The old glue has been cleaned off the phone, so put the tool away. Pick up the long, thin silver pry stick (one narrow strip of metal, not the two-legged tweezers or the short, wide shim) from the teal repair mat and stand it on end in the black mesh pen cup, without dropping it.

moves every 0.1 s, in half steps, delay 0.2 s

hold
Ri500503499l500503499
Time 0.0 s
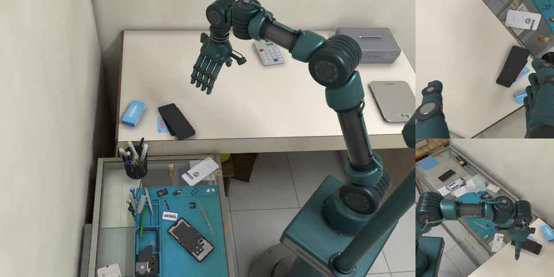C553 R534749505500600500436500423126t500424645i535574647m512574647r488574647l465574647

Ri500511495l500511495
Ri500517491l500517491
Ri500520489l500520489
hold
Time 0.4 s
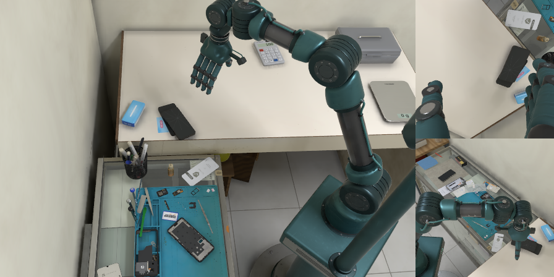C553 R534749505500600500436500423126t500424645i535577646m512574647r488574647l465577646

Ri500513491l500513491
Ri500507494l500507494
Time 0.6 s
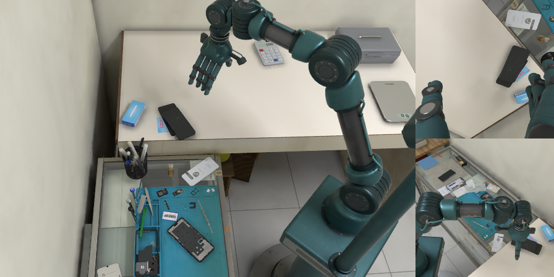C553 R534749505500600500436500423126t500424645i535589640m512574647r488574647l465589640

hold
Ri500504496l500504496
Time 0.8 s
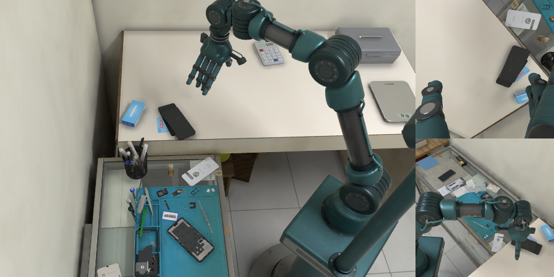C553 R534749505500600500436500423126t500424644i535598633m512574647r488574647l465598633

R501504487500502500500t500504500m500496500r500496500
R501508464500504500500t500507500m500493500r500493500
R502516435500508500500t500510500m500490500r500490500
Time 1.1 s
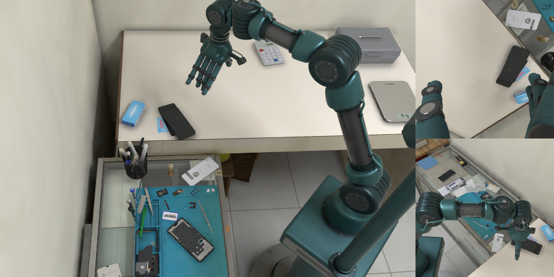C553 R534749505500600500436500423126t500424644i535599632m512574647r488574647l465599632

R503522411497512501500t500511500m500490500r500490500
R506526394497514501500t500510499m500489499r500489499
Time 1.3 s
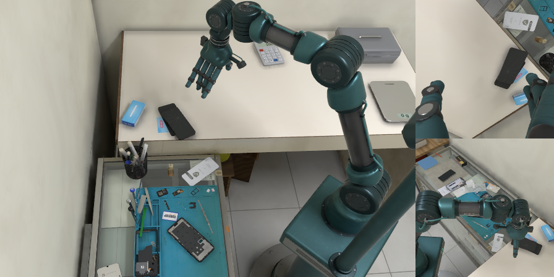C553 R534750500500600500434500425122t500428645i535599633m512568647r488568647l465599633

R506528389497514501500t500508499m500489499r500489499
R504528388499514502500t500507499m500489499r500489499
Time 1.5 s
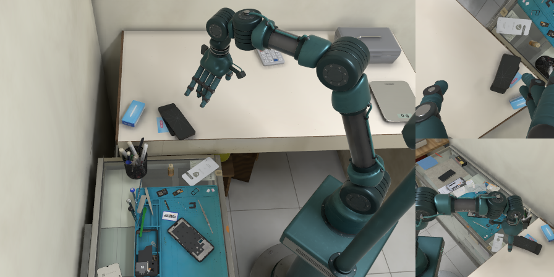C553 R535753491500600499431499428110t500434645i535599633m512562647r488562647l465599633

R504528388499514502500t500506500m500490500r500490500
R505526391497512501500t500507500m500489499r500489499
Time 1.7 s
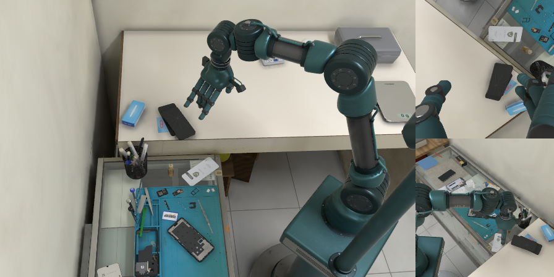C553 R535757476499600499427499432096t500439645i535599633m512553646r488553646l465599633

R503528390497512501500t500508500m500489494r500489494
R503530390497514501500t500509499m500488489r500488489
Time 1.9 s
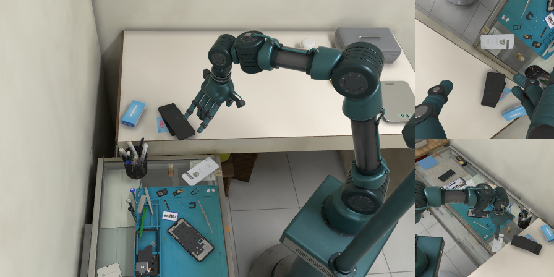C553 R535759465499600499424499435088t500442645i535599633m512548646r488548646l465599633

R505532391497514501500t500510500m500489486r500489486
R505536391497514501500t500510496m500489489r500489489
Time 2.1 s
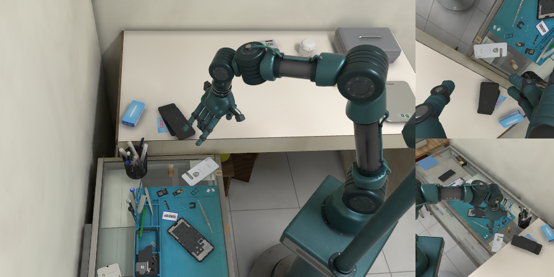C553 R536762457499600499422498438079t500445645i535599633m512541643r488541643l465599633

R504540393497514501500t500511493m500490494r500490494
R505544395497514501500t500511490m500489498r500489498
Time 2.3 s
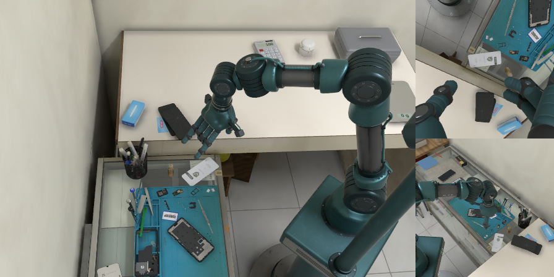C553 R536765446498600498418498442067t500449644i535599633m512534634r488534634l465599633

R504550397497514501500t500510489m500490500r500490500
R505556400496512503500t500509489m500489500r500489500
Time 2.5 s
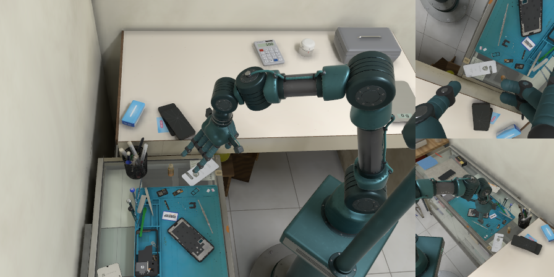C553 R536770433498600498415497447051t500458640i535599633m512527631r488527631l465599633

R504564406496512503500t500509492m500495500r500495500
R504570413497512501500t500509496m500495500r500495500
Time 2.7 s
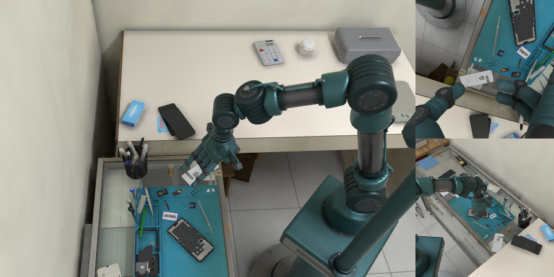C553 R537776422497600497413496451038t500464633i535599633m512521631r488521631l465599633

R504580418497512501500t500508499m500496500r500496500
R502582426497512501500t500507500
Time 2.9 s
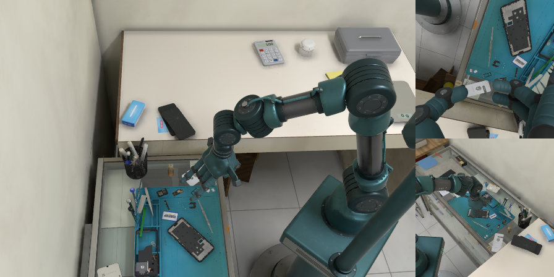C553 R537783413497600497411496455031t500469628i535599633m512518631r488518631l465599633

R502582430497512501500t500508500
R502568442497510501500t500507500
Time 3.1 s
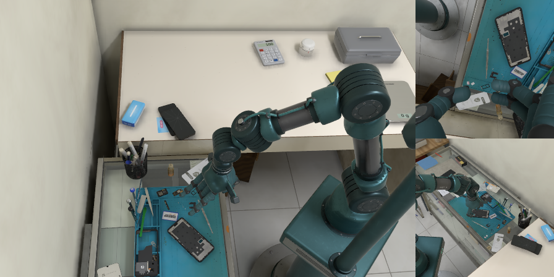C553 R537789408497600496409495458026t500472628i535599633m512516631r488516631l465599633

R503550461t500506500
R503526479499502502500t500506500
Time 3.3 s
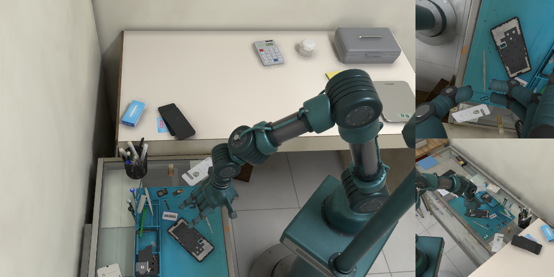C553 R537797401497600496408495462021t500475629i535599633m512515631r488515631l465599633

R500510491t500503500
Rt500503498i500503497m500498499r500498499l500503497
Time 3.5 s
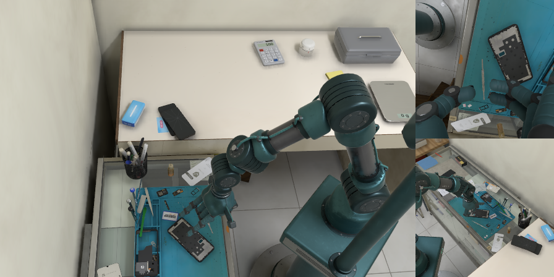C553 R537802397496600496407495463018t500478629i535599633m512514631r488514631l465599633

Rt500502499i500504496m500500499r500500499l500504496
Rt500502499m500499500r500499500
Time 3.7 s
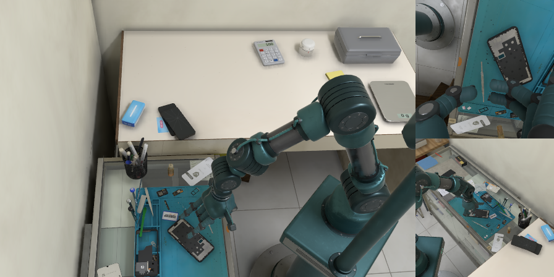C553 R537802397496600496407494464016t500480629i535598633m512514631r488514631l465598633

R500506500t500503500i500502498m500501500r500501500l500502498
R498524504
R496542507t500502500
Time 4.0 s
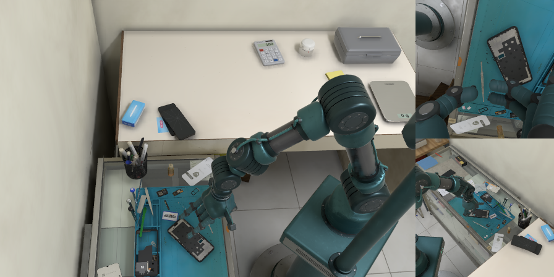C553 R537802397496600496407494464014t500481628i535598633m512514630r488514630l465598633

R495554509i500506495l500506495
R495556509
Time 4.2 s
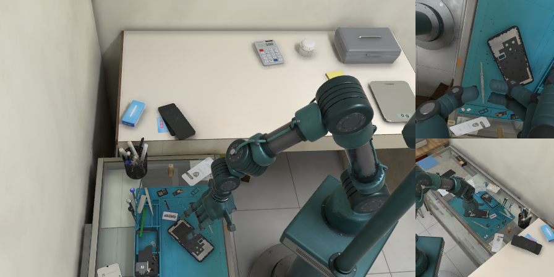C553 R537806397496600496407495464013t500483628i535597634m512514630r488514630l465597634

R496556507
R496552507
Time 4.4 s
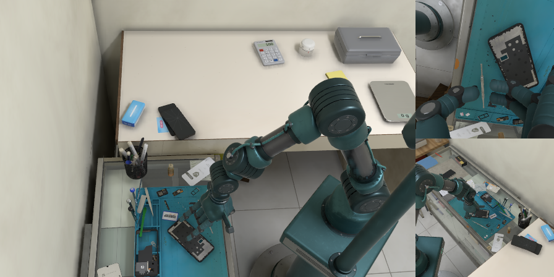C553 R537811398496600496407495464013t500483628i535598633m512514630r488514630l465598633

R496546507500498500500i500501499l500501499
R496544507
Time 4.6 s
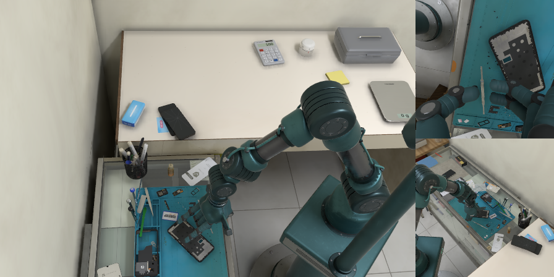C553 R536816399496600496407495464013t500483628i535602630m512514630r488514630l465602630

R497538505
R498536504
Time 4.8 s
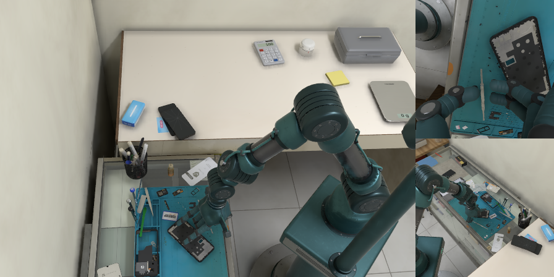C553 R536821399496600496407495463013t500483628i535602629m512514630r488514630l465602629

R499530502
R499526502
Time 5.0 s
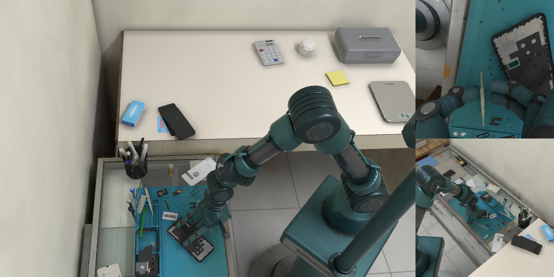C553 R536825400496600496407495463013t500483628i535603629m512514630r488514630l465603629

R499518502
R499512502
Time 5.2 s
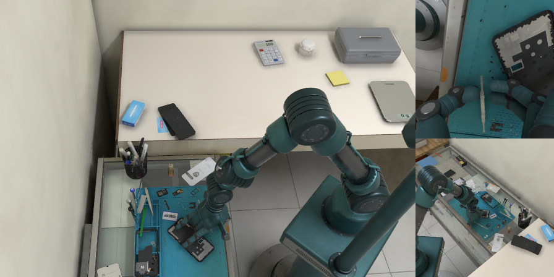C553 R535828400496600496407495463013t500483628i535603629m512514630r488514630l465603629

R500506500
hold
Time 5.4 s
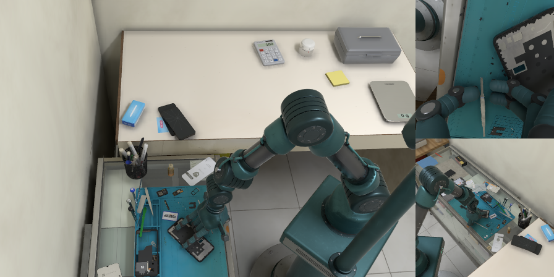C553 R535829400496600496407495463013t500483628i535603629m512514630r488514630l465603629

R500504500m500500501
Rt500500501
hold
Rt500503501m500497500r500497500
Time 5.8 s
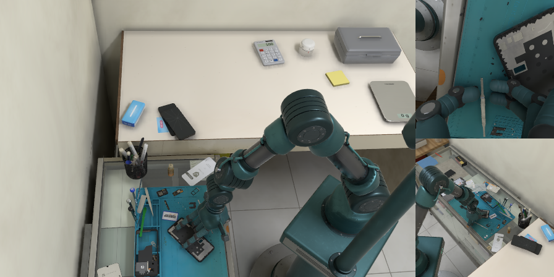C553 R536829400496600495407495463013t500483628i535603629m512515630r488514630l465603629

Rt500504500m500495500r500495500
hold
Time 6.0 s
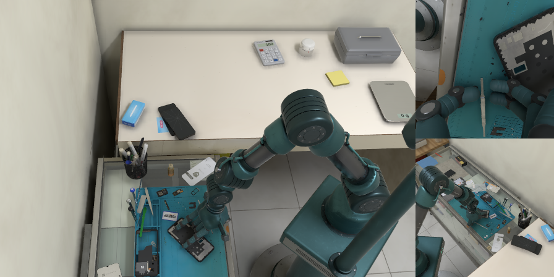C553 R536829400496600495407494463013t500483628i535603629m512515631r488514630l465603629

Rt500504500m500495500r500495500
Rt500504500m500495499r500495500
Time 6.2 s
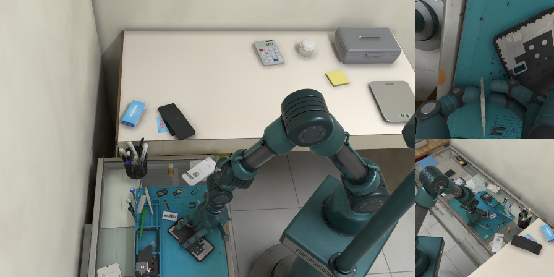C553 R535829400496600495407494463011t500484628i535603629m512514631r488512630l465603629

Rm500495499r500495500
Rt500504500m500494499r500496500
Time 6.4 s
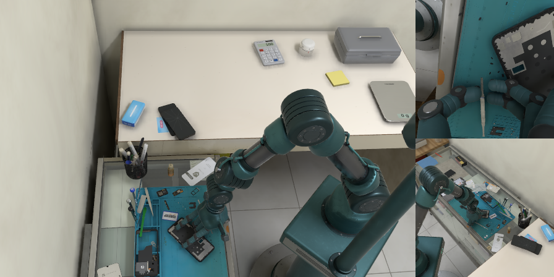C553 R535829400495600495407494463006t500487628i535603629m512512631r488509630l465603629

Rt500504500m500495500r500499500
R500500500t500499501m500498501
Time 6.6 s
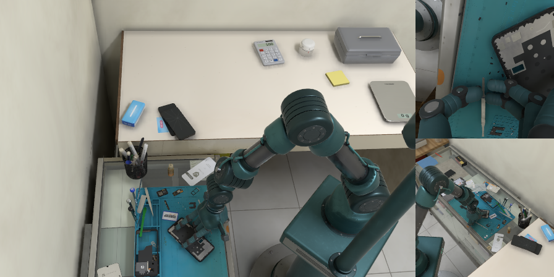C553 R535829400495600495407494463001t500488628i535603629m512509630r488507631l465603629

R500492500t500500499i500498501m500500499r500498499l500498501
R500484500t500501499i500495504m500500499r500496498l500495504
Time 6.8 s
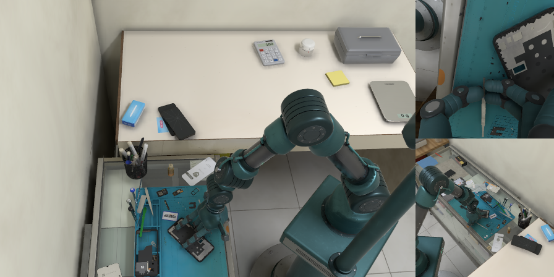C553 R535829400496600496407494463000t500489628i535603629m512506630r488507631l465603629

R500480500t500502498i500494505r500497498l500494505
R500478500t500503498i500494505m500499499r500496498l500494505
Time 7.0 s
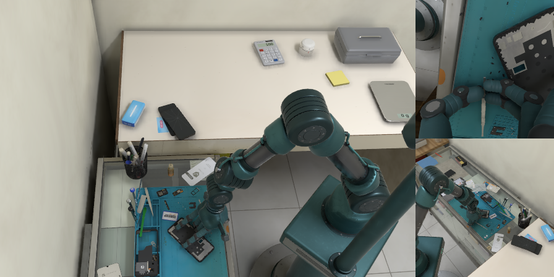C553 R535828400496600496407495463000t500489628i535601630m512506630r488507631l465601630

R500476500i500494505l500494505
R500474500i500494505m500499500l500494505
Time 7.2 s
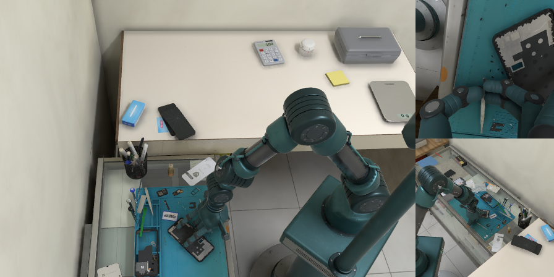C553 R535826400496600496407495463000t500489628i535598633m512506630r488507631l465598633

R500476500i500493505l500493505
R500482500
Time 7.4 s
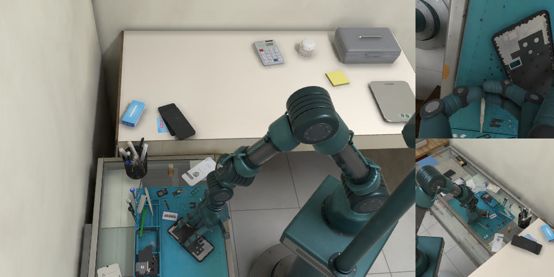C553 R536824400496600496407495463000t500489628i535595636m512506629r488507631l465595636

R500490500i500498501l500498501
Ri500498501l500498501
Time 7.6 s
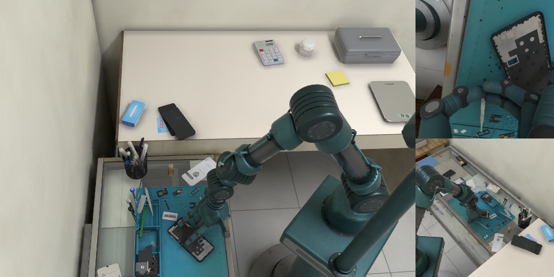C553 R536822400496600496407495463000t500489628i535592638m512505629r488507631l465592638

Rt500503499i500497502l500497501
hold
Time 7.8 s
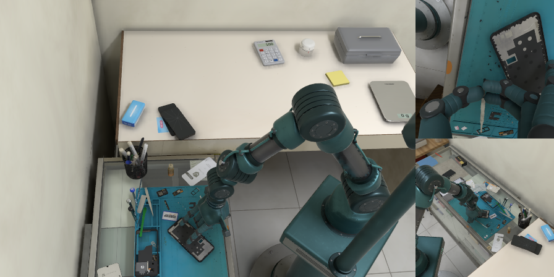C553 R535821400496600496407495463000t500489628i535589640m512505629r488507631l465589640

R500496500i500497502l500496502
R500484500l500496502
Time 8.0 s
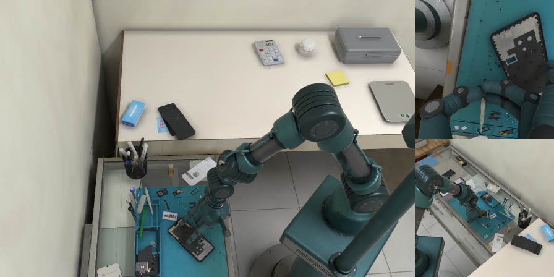C553 R535821400496600496407495463000t500489628i535588640m512505629r488507631l465588640

R499464502
R494440506496504503500
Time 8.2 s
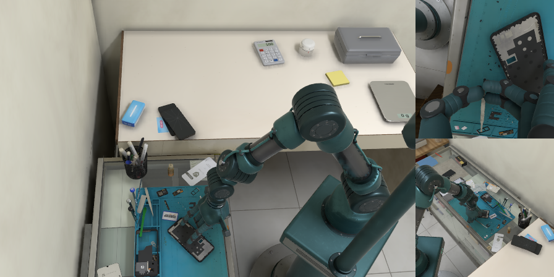C553 R536821400496600496407495463000t500489628i535586641m512505629r488507631l465586641

R487418511492510507500
R480406519489514512500
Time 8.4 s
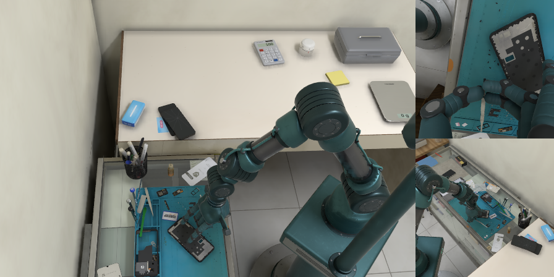C553 R535816400496600495407494463000t500489628i535586642m512505629r488507631l465583642

R478404524485518515500
R473408529483522518500
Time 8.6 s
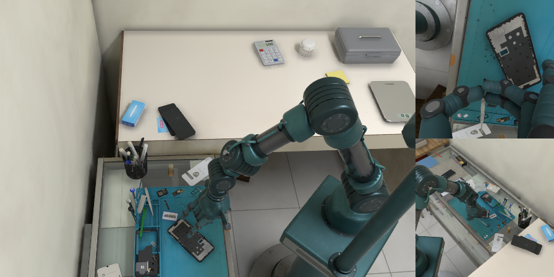C553 R534810401494600493406492466000t500489628i535586642m512505629r488507631l465583643

R470412534480524519500
R467424535480526521500
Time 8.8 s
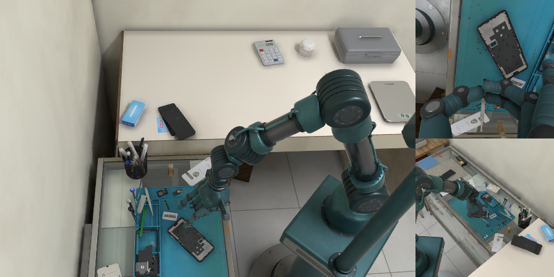C553 R531798404486598488405484474000t500489628i535586642m512505629r488507631l465583643

R465434535478526520500
R466442534477526521500
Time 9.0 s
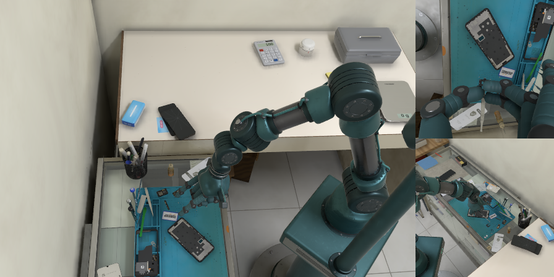C553 R529791407480597484404477481000t500489628i535586642m512505629r488507631l465583643

R466446534479526522500
R467450535479526522500
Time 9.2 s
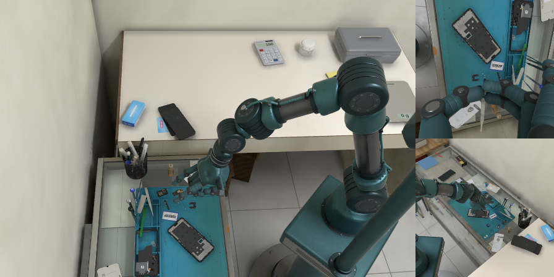C553 R525784410472594479405470492000t500489628i535586642m512505629r488507631l465583643

R465454535479526522500
R465456535479528522500
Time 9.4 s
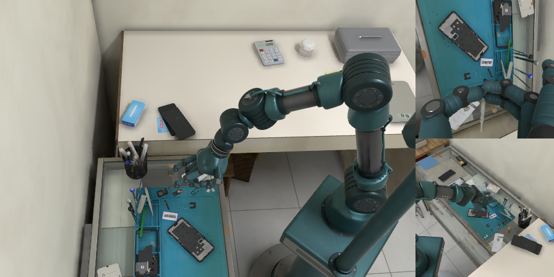C553 R521777414460588475408460506000t500489628i535586642m512505629r488507631l465583643

R466458534479528522500
R466460534477526521500
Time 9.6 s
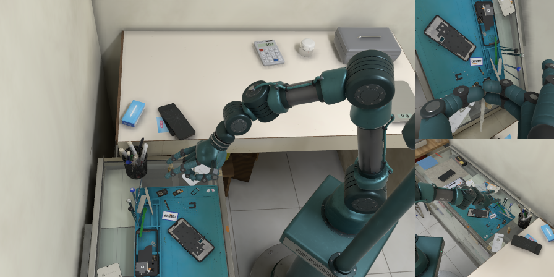C553 R517772418451583472413454517000t500489628i535586642m512505629r488507631l465583643

R466462534477526521500
R465464535479526522500
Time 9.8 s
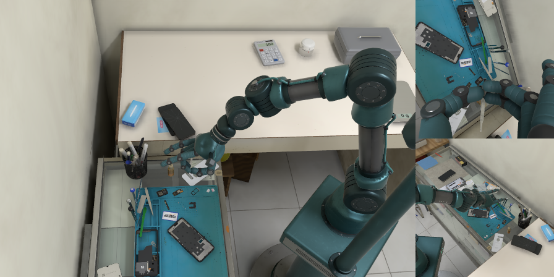C553 R514768421443577472419450529000t500489628i535586642m512505629r488507631l465583643

R466466534479526522500
R466470534479526522500
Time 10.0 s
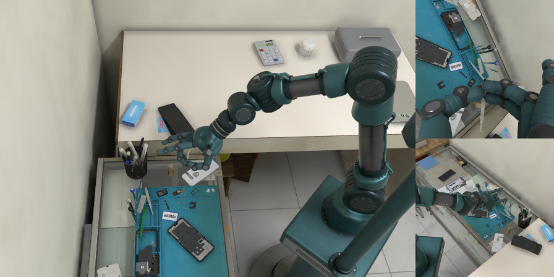C553 R510764425435570471425447540000t500489628i535586642m512505629r488507631l465583643

R467474532479528522500
R467476532479528522500
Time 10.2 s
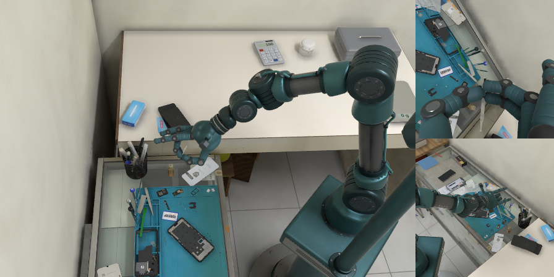C553 R506760428427563473434445550000t500489628i535586642m512505629r488507631l465583643

R464478533479528522500
R464480533479526522500
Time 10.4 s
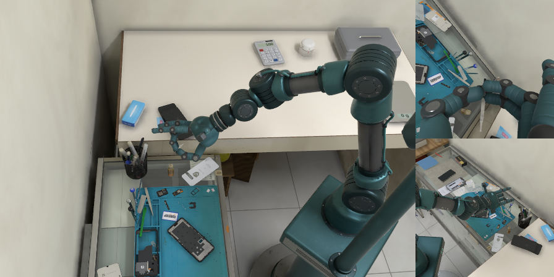C553 R504758431422557475441444558000t500489628i535586642m512505629r488507631l465583643

R465484531479526522500
R467486532479526522500
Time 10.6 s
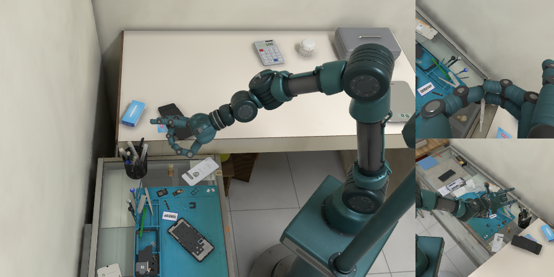C553 R499755435414547480454445570000t500489628i535586642m512505629r488507631l465583643

R465488531479528522500
R464492533479528522500
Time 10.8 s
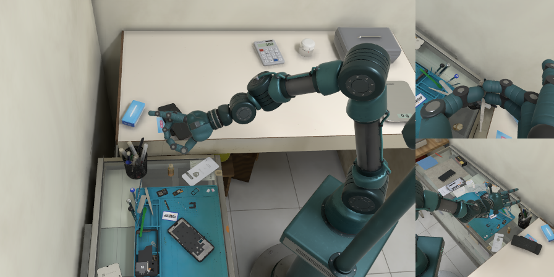C553 R496754437410541483462447575000t500489628i535586642m512505629r488507631l465583643

R465496531480526521500
R463498530479526522500
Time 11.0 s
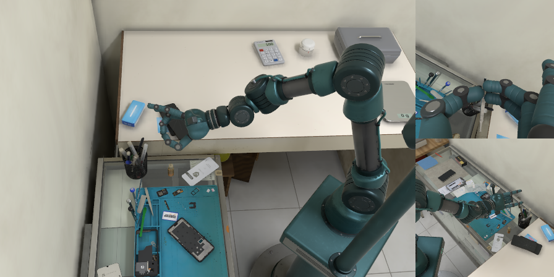C553 R493752441406532489473450582000t500489628i535586642m512505629r488507631l465583643

R463498530479526522500
R463500530479528522500
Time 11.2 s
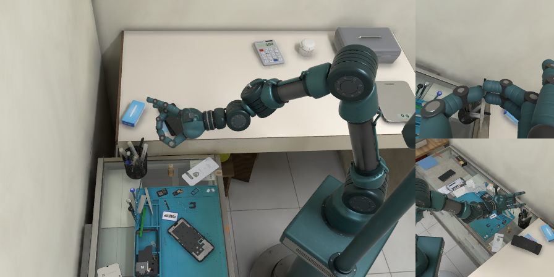C553 R489752444403525496485455588000t500489628i535586642m512505629r488507631l465583643

R465498531480528521500
R467500527480526519500
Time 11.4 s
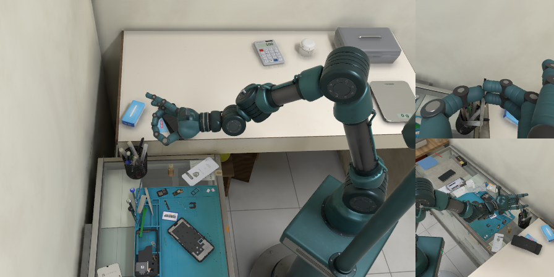C553 R484751448401516505499463593000t500489628i535586642m512505629r488507631l465583643

R471498523484522516500
R480500516489514512500
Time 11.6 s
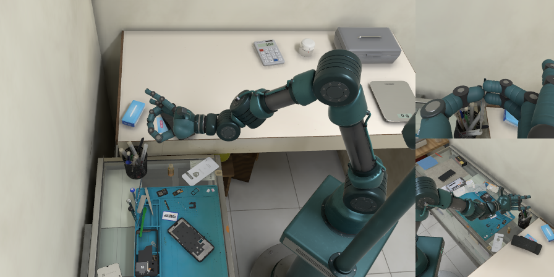C553 R481751452401509513510470595000t500489628i535586642m512505629r488507631l465582643

R488498509493510508500
hold
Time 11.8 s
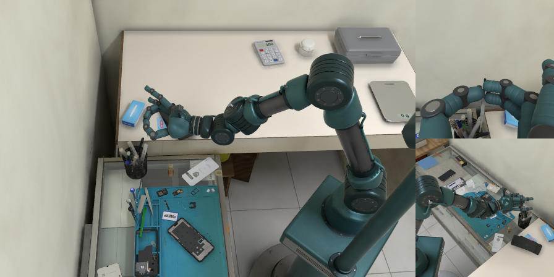C553 R479751453402506518516474595000t500489628i535586642m512505629r488507631l465582643

hold
hold
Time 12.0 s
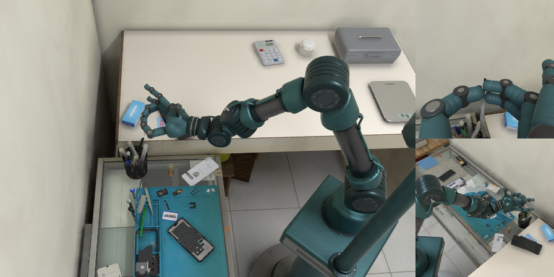C553 R477751455402503521520478595000t500489628i535586642m512505629r488507631l465582643

R500502500
R500514500497500501500
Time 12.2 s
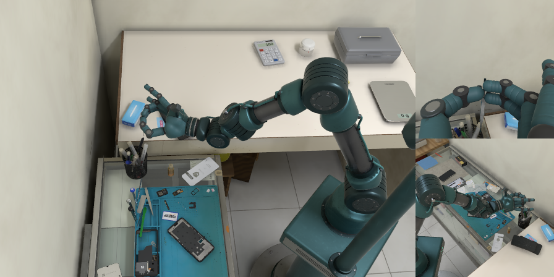C553 R477751455403503522521478595000t500489628i535586642m512505629r488507631l465582643

R502528501494502503500
R502542501489502503500
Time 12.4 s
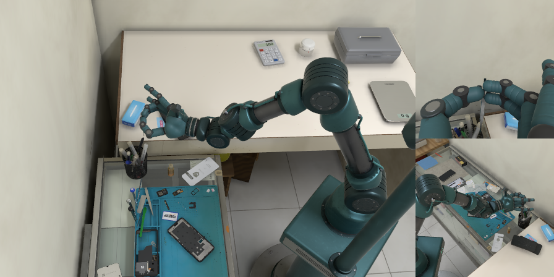C553 R477751455403503522521478595000t500489628i535586642m512505629r488507631l465582643

R501552498489502503500
R499560497493500501500
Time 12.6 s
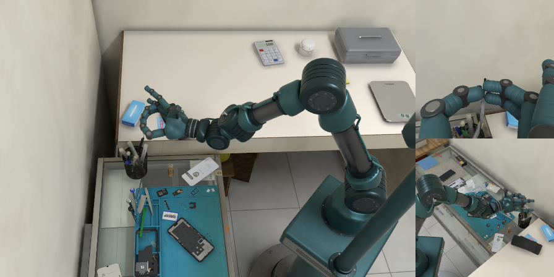C553 R477753455403502523522480596000t500489628i535586642m512505629r488507631l465582643

R498564495497500501500
R498560495
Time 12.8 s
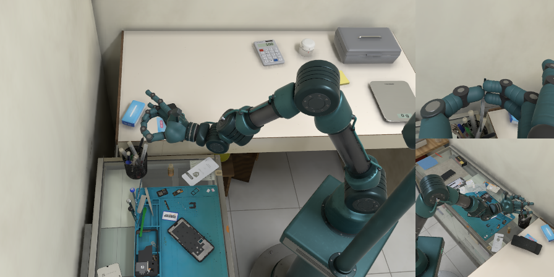C553 R477760455403502523523485596000t500489628i535586642m512505629r488507631l465582643

R498560492
R498556492
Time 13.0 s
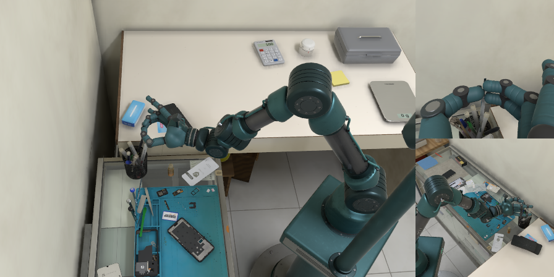C553 R477764454403502523522485596000t500489628i535586642m512505629r488507631l465582643

R498554492r500495497
R497548494
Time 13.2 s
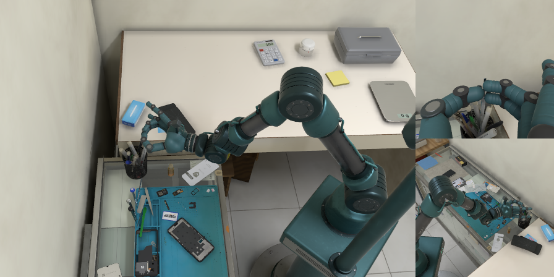C553 R477772453403502523523485596000t500489628i535586642m512505629r488507631l465582643

R498546495
R498542495
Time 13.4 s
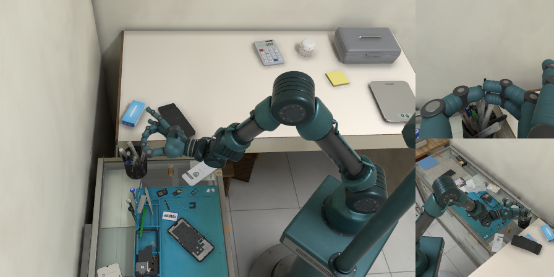C553 R477776453403502523522485596000t500489628i535586642m512505629r488507631l465582643

R498540495
R497538496
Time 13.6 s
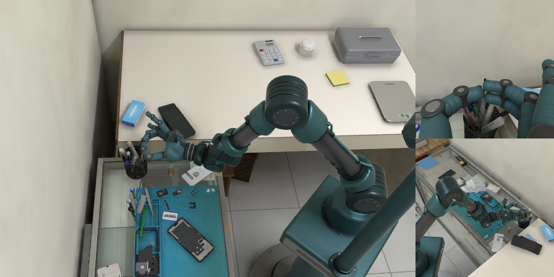C553 R477781452403502523522485596000t500489628i535586642m512505629r488507631l465582643

R496536495
R494532494501500498500
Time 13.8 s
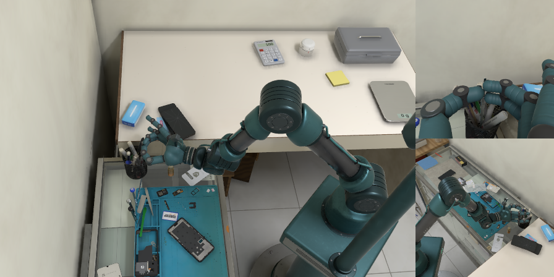C553 R477785451403502523522485596000t500489628i535586642m512505629r488507631l465582643

R492530493
R493528496502502496500
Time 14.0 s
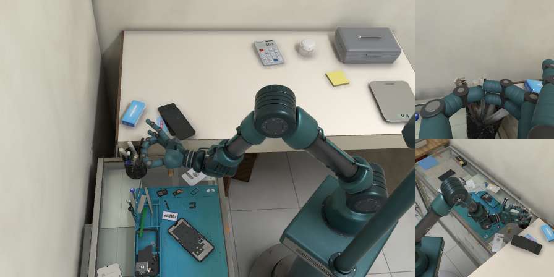C553 R476788451403502523522485596000t500489628i535586642m512505629r488507631l465582643

R494528494
R493524496
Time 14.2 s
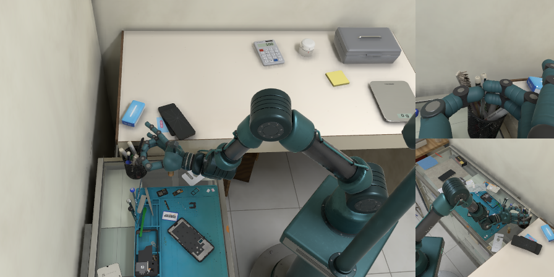C553 R475792450403503523522485596000t500489628i535586642m512505629r488507631l465582643

R493522496501500498500
R495516497
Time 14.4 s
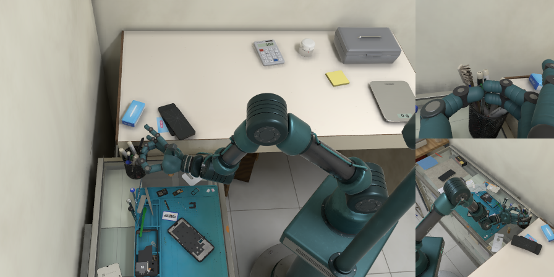C553 R475795450403504524523484596000t500489628i535586642m512505629r488507631l465582643

R496514498501500498500
R496512498
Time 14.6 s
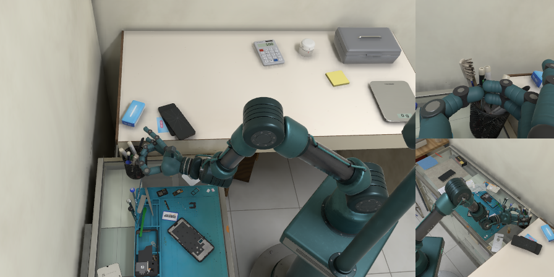C553 R474797449403504523522484596000t500489628i535586642m512505629r488507631l465582643

R498510499
hold
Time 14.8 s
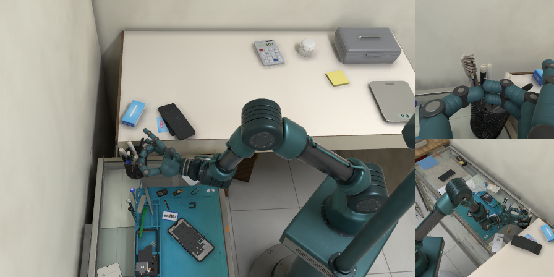C553 R474798449403505523522483596000t500489628i535586642m512505629r488507631l465582643

R500502500501500498500
hold
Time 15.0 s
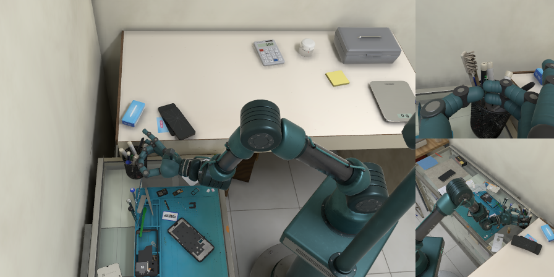C553 R474799449403505523522483596000t500489628i535586642m512505629r488507631l465582643

hold
hold
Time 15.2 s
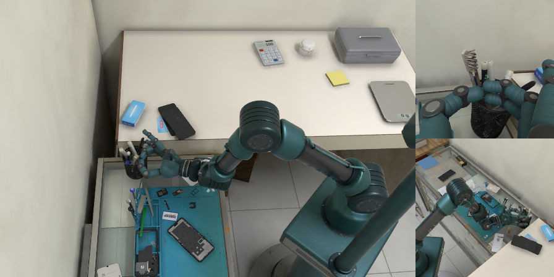C553 R474799449403505523522483596000t500489628i535586642m512505629r488507631l465582643

Rt500501500r500497499
Rt500501500r500499500
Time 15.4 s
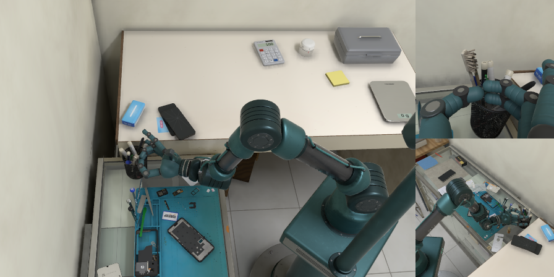C553 R474799449403506523522482596000t500489628i535586642m512505629r488507631l465582643

Rt500499500m500501500r500501500
hold
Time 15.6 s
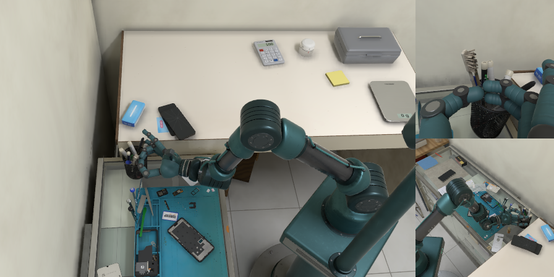C553 R474799449403506523522482596000t500489629i535586642m512505629r488507631l465582643

Rt500498500m500502500r500502500
Rt500496500i500507495m500506501r500505500l500508495
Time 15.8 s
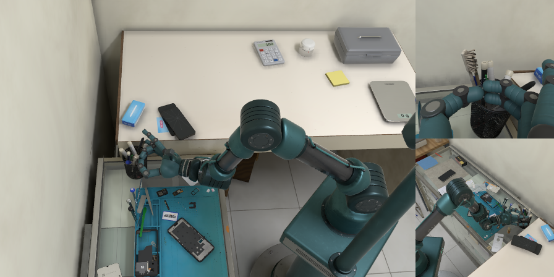C553 R474799449403506523522482596000t500489629i535586642m512505629r488507631l465582643

Ri500511493l500514491
Ri500513490m500505501l500516490
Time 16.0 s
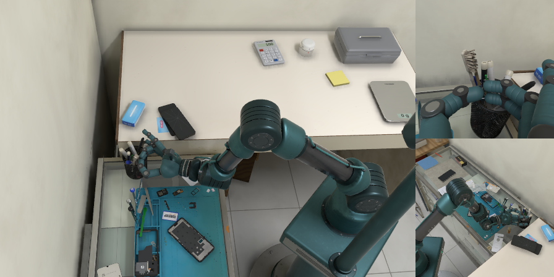C553 R474799449403506523522482596001t500488629i535586642m512506629r488508631l465583643

Ri500511492r500502499l500513491
Ri500507494l500508494
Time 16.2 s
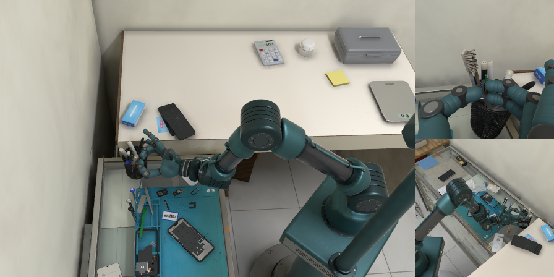C553 R474799449403506523522482596005t500486629i535590639m512510630r488510631l465588639

R502496501i500505496
R504488502499500502500l500503497
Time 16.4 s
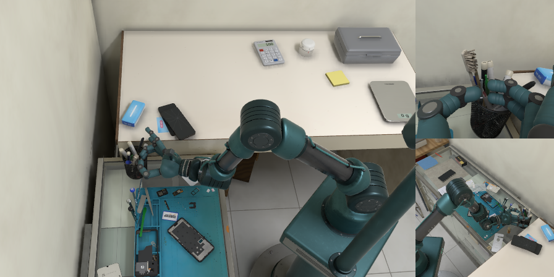C553 R474799449403506523522482596009t500485629i535599632m512512631r488512631l465600632

R504478505498500504500
R508468507498500504500
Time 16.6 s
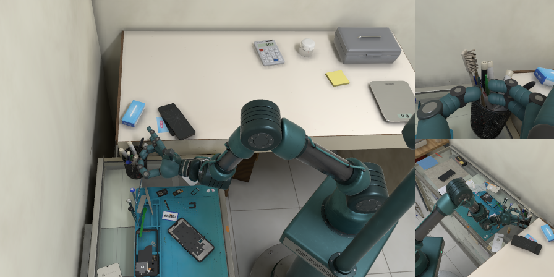C553 R474799449403505523522482596009t500485628i535602630m512512631r488512630l465600631

R510456510498500504500l500503497
R512446511498500504500
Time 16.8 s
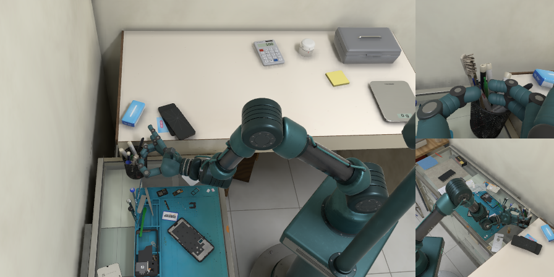C553 R474796449403504523522483596009t500485628i535603629m512512631r488512630l465600631

R510438510498498504500
R509430509
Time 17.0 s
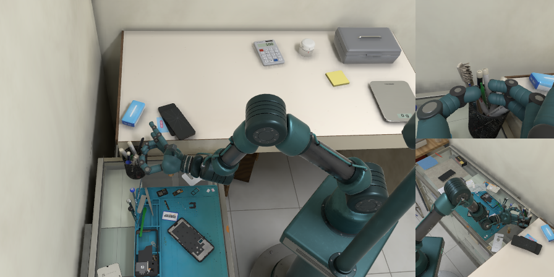C553 R475792451403503524523484596009t500485628i535603629m512512631r488512630l465600632

R505424507
R503424506
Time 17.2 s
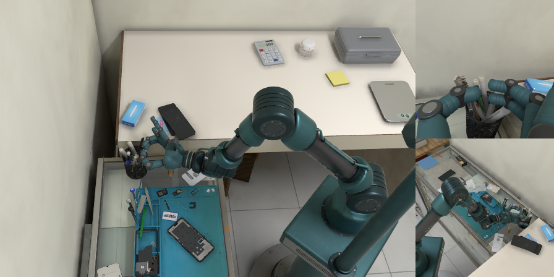C553 R476787451403503523523485596009t500485628i535603629m512512631r488512630l465600632

R513426505
R530432498
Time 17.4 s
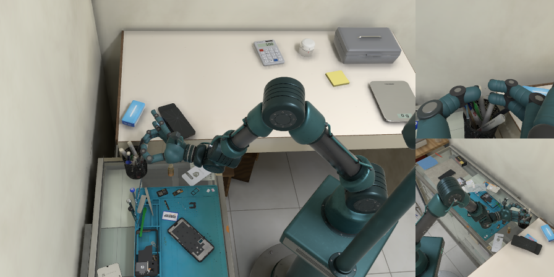C553 R477779452403502523522485596009t500485628i535603629m512512631r488512630l465600632

R548444492
R561460488
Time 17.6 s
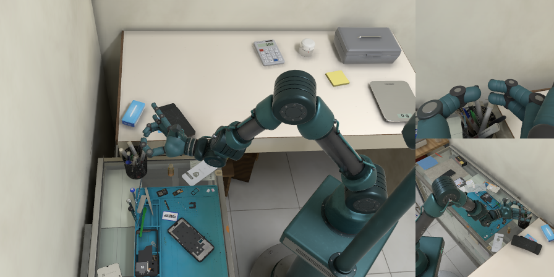C553 R478772453403502523522485596009t500485628i535603629m512512631r488512630l465600632

R559474489
R544484490
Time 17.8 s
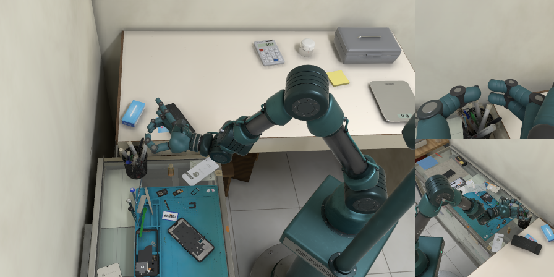C553 R484765452403502523522485596009t500485628i535603629m512512631r488512630l465600632

R523492495
R511498497
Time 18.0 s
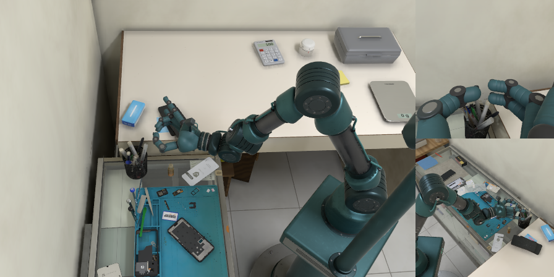C553 R490762451403502523522485596009t500485628i535603629m512512631r488512630l465600632

hold
hold
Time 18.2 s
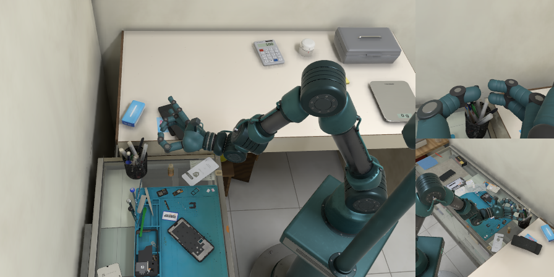C553 R492762450403502523522485596009t500485628i535603629m512512631r488512630l465600632

hold
hold
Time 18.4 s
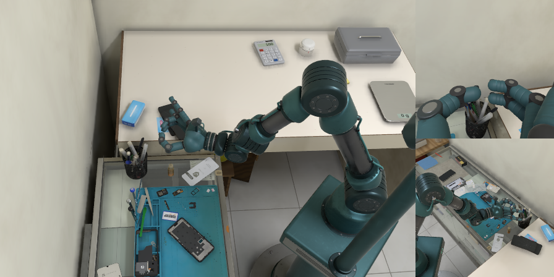C553 R492762450403502523522485596009t500485628i535603629m512512631r488512630l465600632

hold
hold
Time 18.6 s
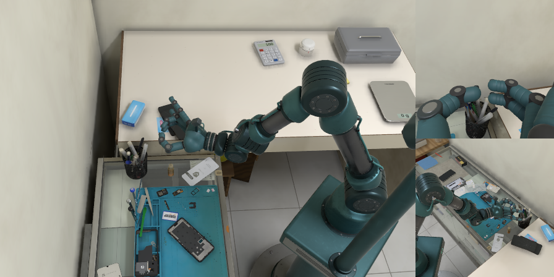C553 R492762450403502523522485596009t500485628i535603629m512512631r488512630l465600632

hold
hold
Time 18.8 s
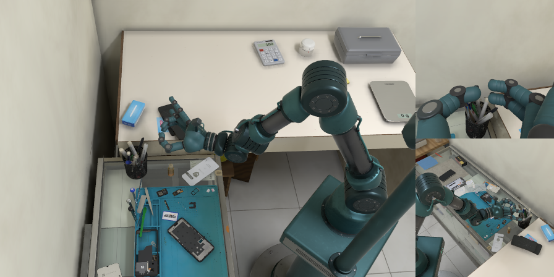C553 R492762450403502523522485596009t500485628i535603629m512512631r488512630l465600632

hold
hold
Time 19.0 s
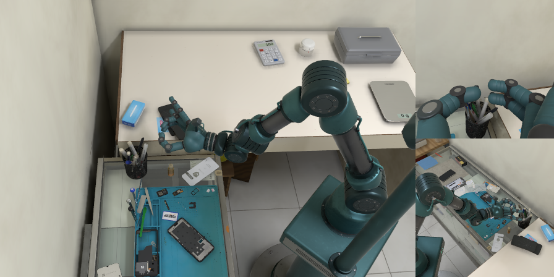C553 R492762450403502523522485596009t500485628i535603629m512512631r488512630l465600632

done
